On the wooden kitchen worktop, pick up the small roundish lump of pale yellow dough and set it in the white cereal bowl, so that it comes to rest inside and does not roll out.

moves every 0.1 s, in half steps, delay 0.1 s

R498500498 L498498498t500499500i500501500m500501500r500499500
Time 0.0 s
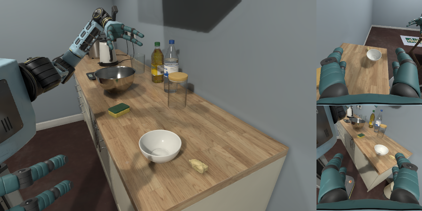C527 R450554299515534593598481491112t519434631i519566631m481566631r481434631e385583229 L467532451558534426421498438112t519566631i519434631m481434631r481566631e387566465

L507504487502500502500t500498501i500504501m500504501r500496501
L521514468504498504500t500494502i500509503m500509503r500491503
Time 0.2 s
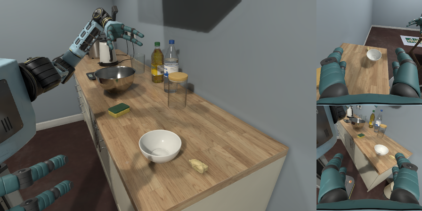C527 R450555299515534593598481491112t519434631i519566631m481566631r481434631e385583229 L467532451558534426421498438112t519566631i519434631m481434631r481566631e387566465

L542526444507496507500t500495500i500505500m500505500r500495500
L560538423511492511500t500496499i500504499m500504499r500496499
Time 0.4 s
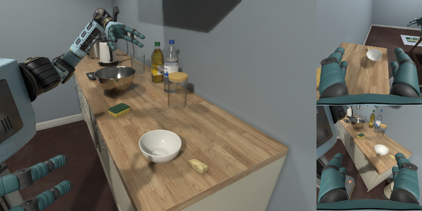C527 R450555299515534593598481491112t519434631i519566631m481566631r481434631e385583229 L469533448558536426422498438108t519563632i519439632m481439632r481561632e388566465

L571546410513492513500t500499499i500499499m500499499r500501499
L576552401515490515500t500497501i500506501m500506501r500494501
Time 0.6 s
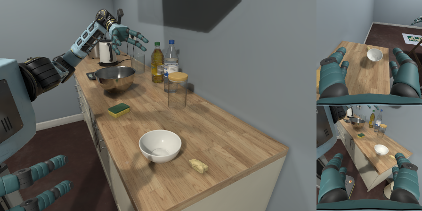C527 R450555299515534593598481491112t519434631i519566631m481566631r481434631e385583229 L475536442558540429423497436103t519560631i519441632m481441632r481559632e388566465

L578554399515490517500t500496500i500504500m500504500r500496500
L580556399517488517500t500495499i500508499m500508499r500492499
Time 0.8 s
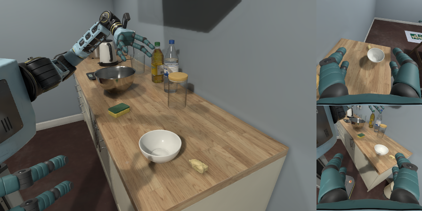C527 R450555299515534593598481491112t519434631i519566631m481566631r481434631e385583229 L481541434558545432425497434101t519559632i519442632m481442632r481558632e389564466

L580558399517488517500t500491499i500508499m500508499r500492499e555462515
L578560399517488517500t500499500i500500499m500500499r500500499
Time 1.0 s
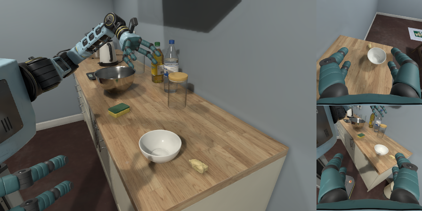C527 R450555299515534593598481491112t519434631i519566631m481566631r481434631e385583229 L488546426557552436427496432093t519555631i519446632m481446632r481554632e392560467

L578562399518488519500t500495501i500507501m500507501r500493501
L578564401518488519500t500494500i500505500m500505500r500495500
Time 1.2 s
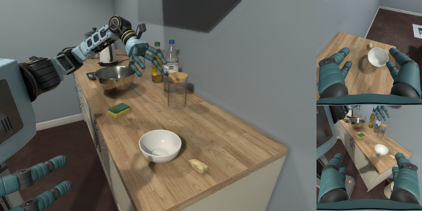C527 R450555299515534593598481491112t519434631i519566631m481566631r481434631e385583229 L495551418556558441429496429088t519553631i519448631m481448631r481552631e397557468

L576566401518488519500t500489500i500511500m500511500r500489500
L576568401517486517500t500490499i500510499m500510499r500490499
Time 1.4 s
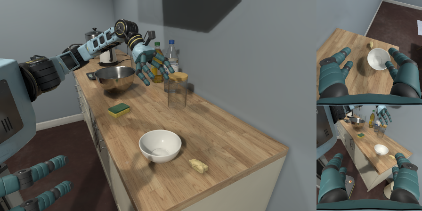C527 R450555299515534593598481491112t519434631i519566631m481566631r481434631e385583229 L501556410554564446432496427080t519549632i519452632m481452632r481548632e405553469

L576570403519486516500t500489499i500510499m500510499r500490499
L574574404519486516500t500497500i500504500m500504500r500496500
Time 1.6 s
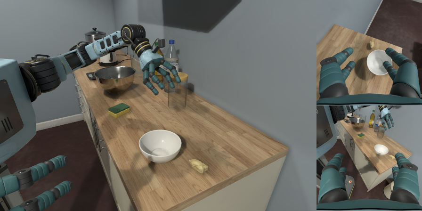C527 R450555299515534593598481491112t519434631i519566631m481566631r481434631e385583229 L506561405553568449434496425070t519543631i519457631m481457631r481543631e414550468

L574576406517488517500t500493499i500510499m500510499r500490499
L572580406517488517500t500498500i500503500m500503500r500497500
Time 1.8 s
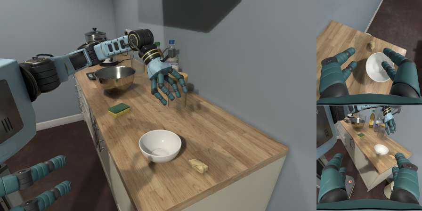C527 R450555299515534593598481491112t519434631i519566631m481566631r481434631e385583229 L514569395550575457438497422061t519539631i519461631m481461631r481539631e425548466

R496498500 L571584410517488517500t500494499i500508499m500508499r500492499e622498428
L567588414517488517500t500500501i500499500m500499500r500501500e614498420
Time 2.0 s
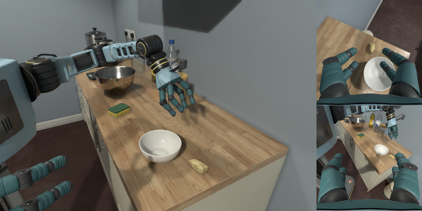C527 R450555299515534593598481491112t519434631i519566631m481566631r481434631e385583229 L520575388547579461440497420054t519536631i519465631m481465631r481535631e436548461

L562586421515490513500r500502500
L553584431513490511500
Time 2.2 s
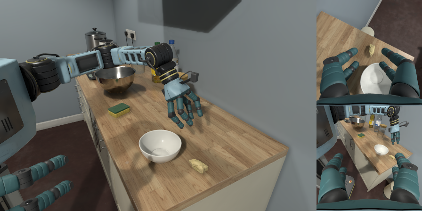C527 R450554299515534593598481491112t519434631i519566631m481566631r481434631e385583229 L525583381544583467443498418052t519535631i519467631m481467631r481533631e445548455

L542576444511492507500t500501500
L531566459506494505500
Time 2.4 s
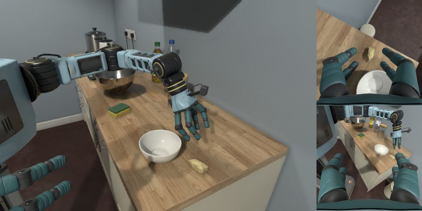C527 R450555299515534593598481491112t519434631i519566631m481566631r481434631e385583229 L530590375542586471445499417055t519536631i519465631m481465631r481536631e453548449

L520548474
hold
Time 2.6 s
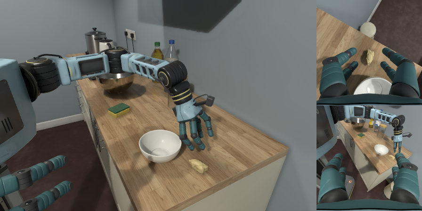C527 R450554299515534593598481491112t519434631i519566631m481566631r481434631e385583229 L532595372541587473446500416055t519536631i519465631m481465631r481536631e457549444

hold
L500502498
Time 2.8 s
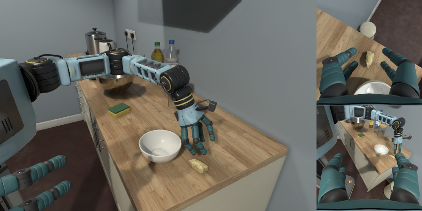C527 R450554299515534593598481491112t519434631i519566631m481566631r481434631e385583229 L533597371541587473446500416055t519536631i519465631m481465631r481536631e458550442

hold
hold
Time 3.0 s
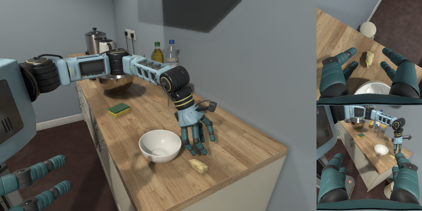C527 R450554299515534593598481491112t519434631i519566631m481566631r481434631e385583229 L533597371541587473446500416056t519536631i519464631m481465631r481536631e458550442

L502516498502500500500t500499500i500502500m500502500r500498500
L504536496t500495500i500507500m500507500r500493500
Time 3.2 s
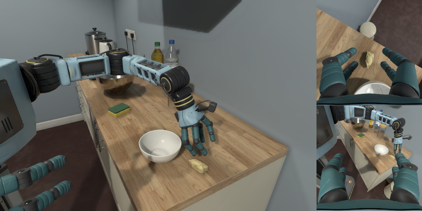C527 R450554299515534593598481491112t519434631i519566631m481566631r481434631e385583229 L533598371541587473446500416055t519536631i519465631m481465631r481536631e459550442

L505558494t500496500i500503500m500503500r500496500
L505572492i500505500m500505500r500495500
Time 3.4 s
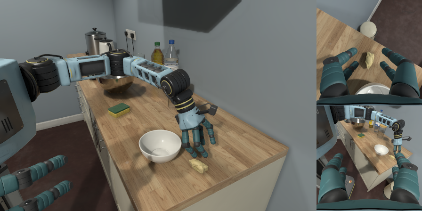C527 R450554299515534593598481491112t519434631i519566631m481566631r481434631e385583229 L534601370541587474446500416050t519534631i519467631m481467631r481533631e459551441

L503572494500502500500t500498500i500501500m500501500r500498500
L502566496t500496500i500505500m500505500r500495500
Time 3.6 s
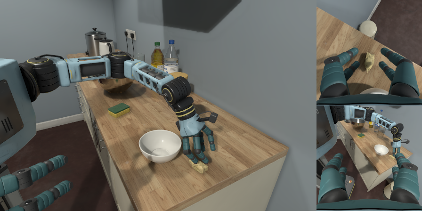C527 R450554299515534593598481491112t519434631i519566631m481566631r481434631e385583229 L535607370541588474446500416047t519533631i519469631m481469631r481531631e460553440

L500552498t500499500i500501500m500501500r500500501
L498538500t500494500i500505500m500505500r500495500
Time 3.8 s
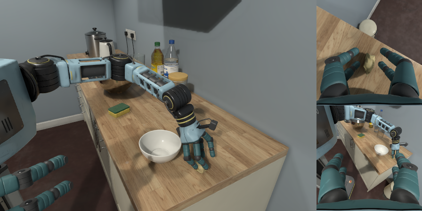C527 R450554299515534593598481491112t519434631i519566631m481566631r481434631e385583229 L535612369540588474445500416044t519531631i519471631m481471631r481529631e460555440

L498524500t500493500i500505500m500505500r500495500
L498516500t500495499i500506499m500506499r500493499
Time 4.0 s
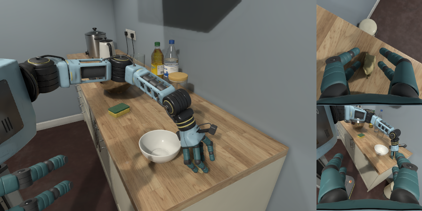C527 R450554299515534593598481491112t519434631i519566631m481566631r481434631e385583229 L535616369541588474445500416040t519529631i519472631m481472631r481528631e460556439

L498508500t500496500i500504500m500504500r500496500
Lt500495500i500504500m500504500r500495500
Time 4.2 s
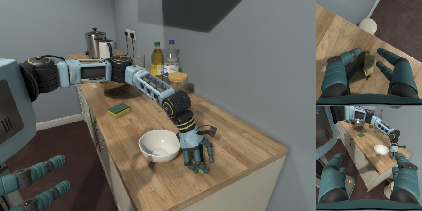C527 R450554299515534593598481491112t519434631i519566631m481566631r481434631e385583229 L535617369540588474445500416033t519525631i519475631m481475631r481524631e460557439

Li500504500m500504500r500496500
Lt500495500i500504500m500504500r500495500
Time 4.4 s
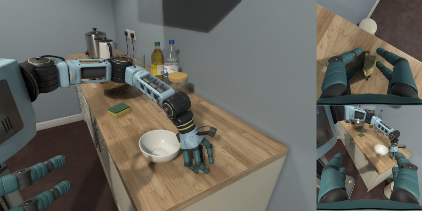C527 R450554299515534593598481491112t519434631i519566631m481566631r481434631e385583229 L535617369541588474445500416028t519522631i519477631m481477631r481522631e460557439

Lt500499500i500500501m500501500r500499500
Lt500496499i500505499m500506499r500494499
Lt500499500i500502500m500503500r500498500
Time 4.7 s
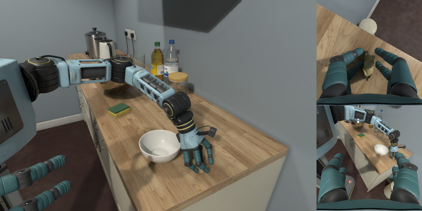C527 R450554299515534593598481491112t519434631i519566631m481566631r481434631e385583229 L535617369541588474445500416023t519519631i519479631m481479631r481520631e460557439

Lt500497499i500505499m500504499r500495499
L496496500t500501500i500499500m500499500r500499500
Li500500501m500501500
hold
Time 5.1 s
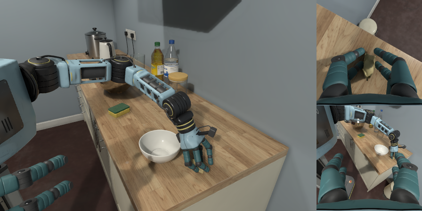C527 R450554299515534593598481491112t519434631i519566631m481566631r481434631e385583229 L535617369541588474445500416018t519517630i519483630m481481631r481519631e460557439

Lm500503500
Lm500503500
hold
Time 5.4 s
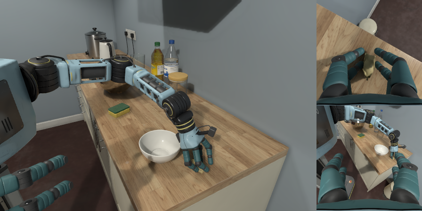C527 R450554299515534593598481491112t519434631i519566631m481566631r481434631e385583229 L535617369541588474445500416020t519518631i519482631m481481631r481519631e460557439

hold
L496480500m500503500
L496458500500498500500r500498500
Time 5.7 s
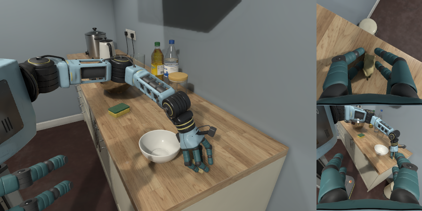C527 R450554299515534593598481491112t519434631i519566631m481566631r481434631e385583229 L535617369541588474445500416020t519519631i519482631m481481631r481519631e460557439

L492426503500496500500
L483404507500494500500
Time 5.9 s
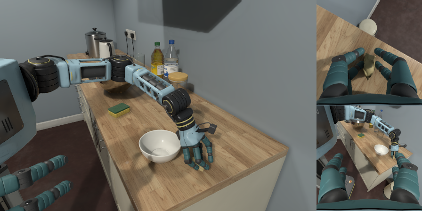C527 R450554299515534593598481491112t519434631i519566631m481566631r481434631e385583229 L535613369541588474446500416020t519519631i519482631m481482632r481519631e460556439

L459394519500490502500
L434400532500486504500
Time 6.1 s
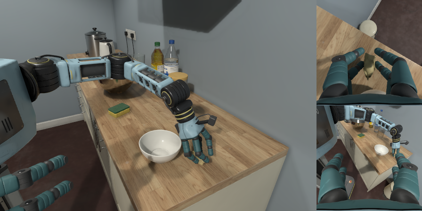C527 R450554299515534593598481491112t519434631i519566631m481566631r481434631e385583229 L533605370541587475447500415020t519519631i519482631m481482632r481519632e460554440

L409428544502482504500
L392460553502480506500r500498499
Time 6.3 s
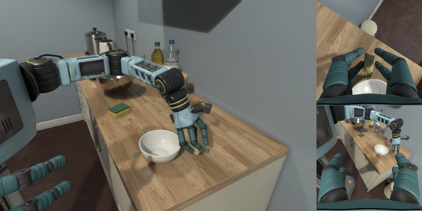C527 R450554299515534593598481491112t519434631i519566631m481566631r481434631e385583229 L528597373542588476451500413020t519519631i519482631m481482632r481519632e457551444

L388486553502482506500m500501499
L396502551502484506500
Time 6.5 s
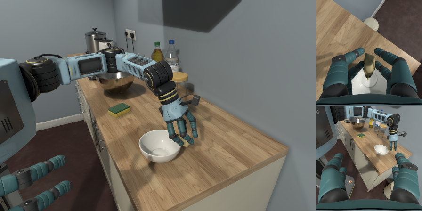C527 R450554299515534593598481491112t519434631i519566631m481566631r481434631e385583229 L522595376542588479454500411020t519519631i519482631m481482632r481519631e453550449

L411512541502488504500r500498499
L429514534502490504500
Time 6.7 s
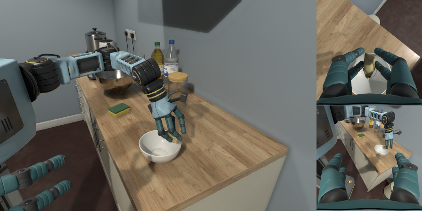C527 R450554299515534593598481491112t519434631i519566631m481566631r481434631e385583229 L511594381542589481460500409020t519519631i519482631m481482631r481518631e447550454

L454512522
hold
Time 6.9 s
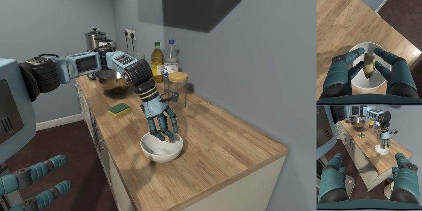C527 R450554299515534593598481491112t519434631i519566631m481566631r481434631e385583229 L506596384542589483462500408020t519519631i519482631m481482631r481518631e442550457

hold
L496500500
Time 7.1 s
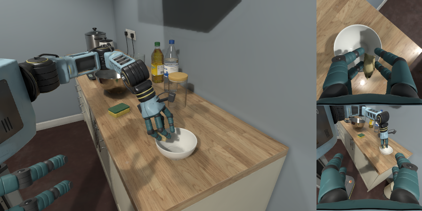C527 R450554299515534593598481491112t519434631i519566631m481566631r481434631e385583229 L504596385542589483463500407020t519519631i519482631m481482631r481518631e440550458

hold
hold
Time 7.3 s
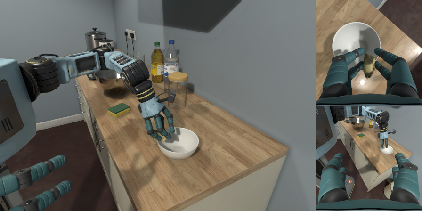C527 R450554299515534593598481491112t519434631i519566631m481566631r481434631e385583229 L504596385541590484463500407020t519519631i519482631m481482631r481518631e440550459

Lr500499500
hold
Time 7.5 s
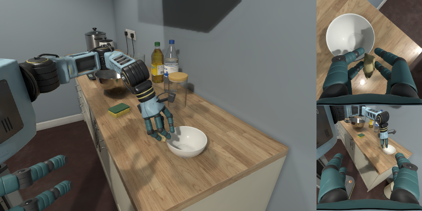C527 R450554299515534593598481491112t519434631i519566631m481566631r481434631e385583229 L504596385541590484463500407020t519519631i519482631m481482631r481518631e440550459

L508498503
L529498510
L553502516
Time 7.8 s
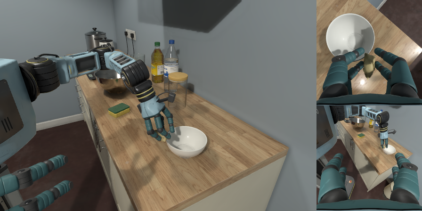C527 R450554299515534593598481491112t519434631i519566631m481566631r481434631e385583229 L504596385541590484463500407020t519519631i519482631m481482631r481518631e441550458

L572508520e527498484
L574526522e527500484
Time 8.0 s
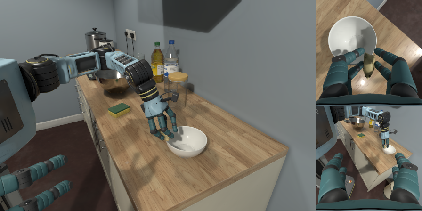C527 R450554299515534593598481491112t519434631i519566631m481566631r481434631e385583229 L508596386541590484463500407020t519519631i519482631m481482631r481518631e442550458

L562548519e523506484
L541566513e519510486
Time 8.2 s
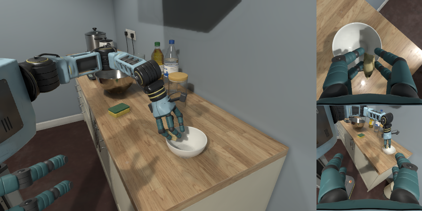C527 R450554299515534593598481491112t519434631i519566631m481566631r481434631e385583229 L514598387541590483463500407020t519519631i519482631m481482631r481518631e444550456

L521576508
L508572503
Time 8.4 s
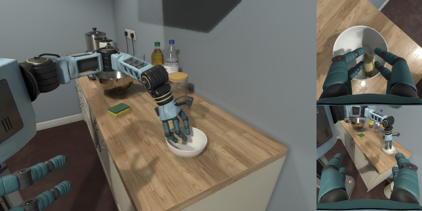C527 R450555299515534593598481491112t519434631i519566631m481566631r481434631e385583229 L519603389541590484463500407020t519519631i519482631m481482631r481518631e445551455

L500562502
L498544500
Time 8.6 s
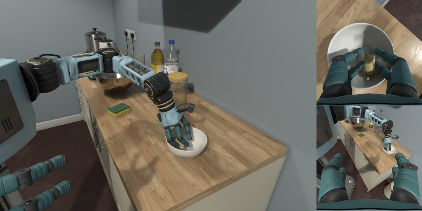C527 R450554299515534593598481491112t519434631i519566631m481566631r481434631e385583229 L520609389541590484463500407020t519519631i519482631m481482631r481518631e446552455

hold
hold
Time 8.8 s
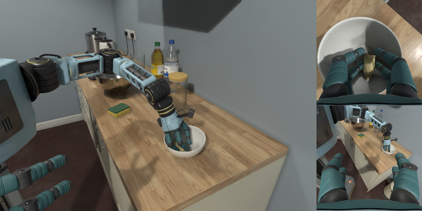C527 R450554299515534593598481491112t519434631i519566631m481566631r481434631e385583229 L520614389541590484463500407020t519519631i519482631m481482631r481518631e446553454

L496502500500500500500
Lm500500499
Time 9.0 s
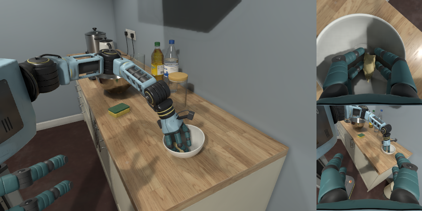C527 R450554299515534593598481491112t519434631i519566631m481566631r481434631e385583229 L520615389541590483463500407020t519519631i519482631m481482631r481518631e446553454

Lr500499500
L498500500t500506501i500493500m500493500r500506500
Lt500510500i500489499m500487500r500512500
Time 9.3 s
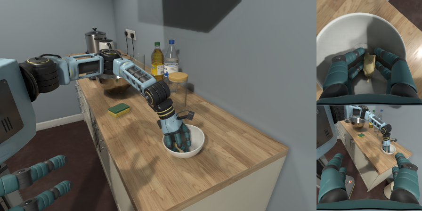C527 R450554299515534593598481491112t519434631i519566631m481566631r481434631e385583229 L520615389541590483463500407020t519519631i519482631m481482630r481518631e446553454

L498498500i500490500r500514500
L498480500t500506500m500493501r500514500
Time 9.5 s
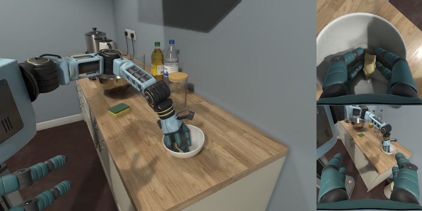C527 R450554299515534593598481491112t519434631i519566631m481566631r481434631e385583229 L520615389541590483463500407029t519523631i519477631m481477631r481520631e446553454

L496456498r500512500
L492422499i500499500
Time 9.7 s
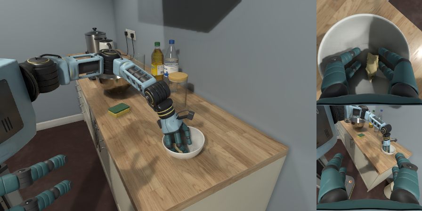C527 R450554299515534593598481491112t519434631i519566631m481566631r481434631e385583229 L520614389541590483463500407039t519528631i519472631m481471631r481528631e446553454

L486398501t500506500i500493500m500495500r500507500
L478382502t500507500i500493500m500494500r500503500
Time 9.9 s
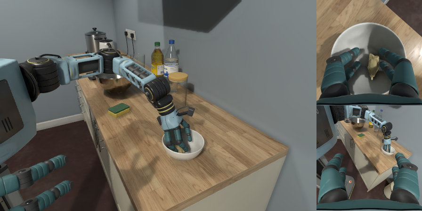C527 R450554299515534593598481491112t519434631i519566631m481566631r481434631e385583229 L520609389541590483463500407041t519529631i519472631m481470631r481534631e446552455

L468376503
L458380503t500510500i500489500m500489500r500506500
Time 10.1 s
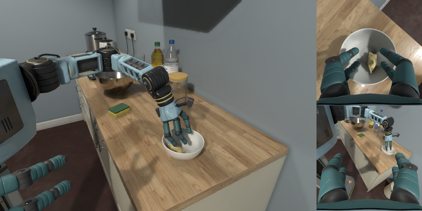C527 R450554299515534593598481491112t519434631i519566631m481566631r481434631e385583229 L519600389541590483463500407049t519533631i519468631m481468631r481536631e445550456

L448394504500500500500t500506500i500494500m500494500r500504500
L442414505t500514500i500486500m500486500r500513500
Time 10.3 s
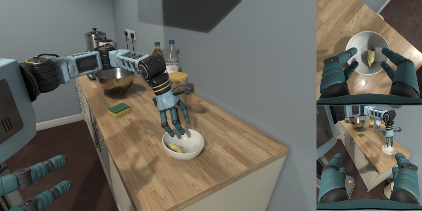C527 R450554299515534593598481491112t519434631i519566631m481566631r481434631e385583229 L516590390541590483463500407056t519536631i519464631m481464631r481537631e443549457

L444436505t500510500
L460460503
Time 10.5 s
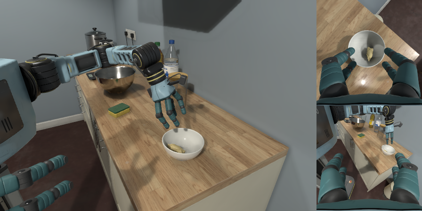C527 R450554299515534593598481491112t519434631i519566631m481566631r481434631e385583229 L511583390542589483463500407067t519542631i519459632m481459631r481541631e441547458

L478480502r500504500
hold
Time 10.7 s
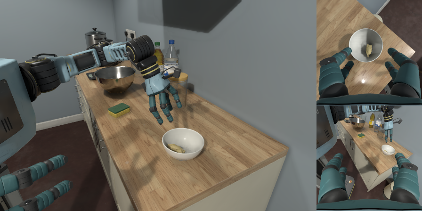C527 R450554299515534593598481491112t519434631i519566631m481566631r481434631e385583229 L507578390542589483463500407081t519549631i519452632m481452631r481548631e440547459

hold
hold
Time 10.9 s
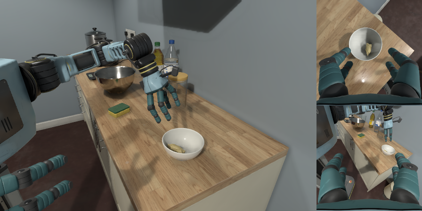C527 R450554299515534593598481491112t519434631i519566631m481566631r481434631e385583229 L507578390541589483463500407082t519550631i519451631m481451631r481550631e439547459

hold
hold
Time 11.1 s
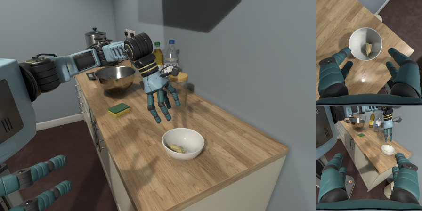C527 R450554299515534593598481491112t519434631i519566631m481566631r481434631e385583229 L507578390541590483463500407083t519550631i519451631m481451631r481550631e439547459

hold
hold
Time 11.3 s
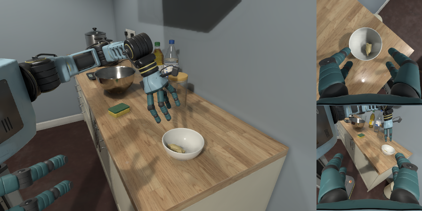C527 R450554299515534593598481491112t519434631i519566631m481566631r481434631e385583229 L507578390541590483463500407083t519550631i519451631m481451631r481550631e439547459

hold
hold
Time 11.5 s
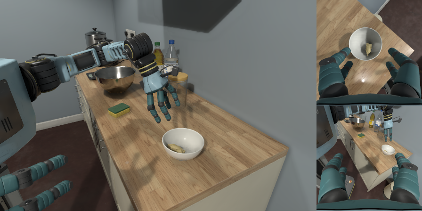C527 R450554299515534593598481491112t519434631i519566631m481566631r481434631e385583229 L507578390541590483463500407083t519550631i519451631m481451631r481550631e439547459

done
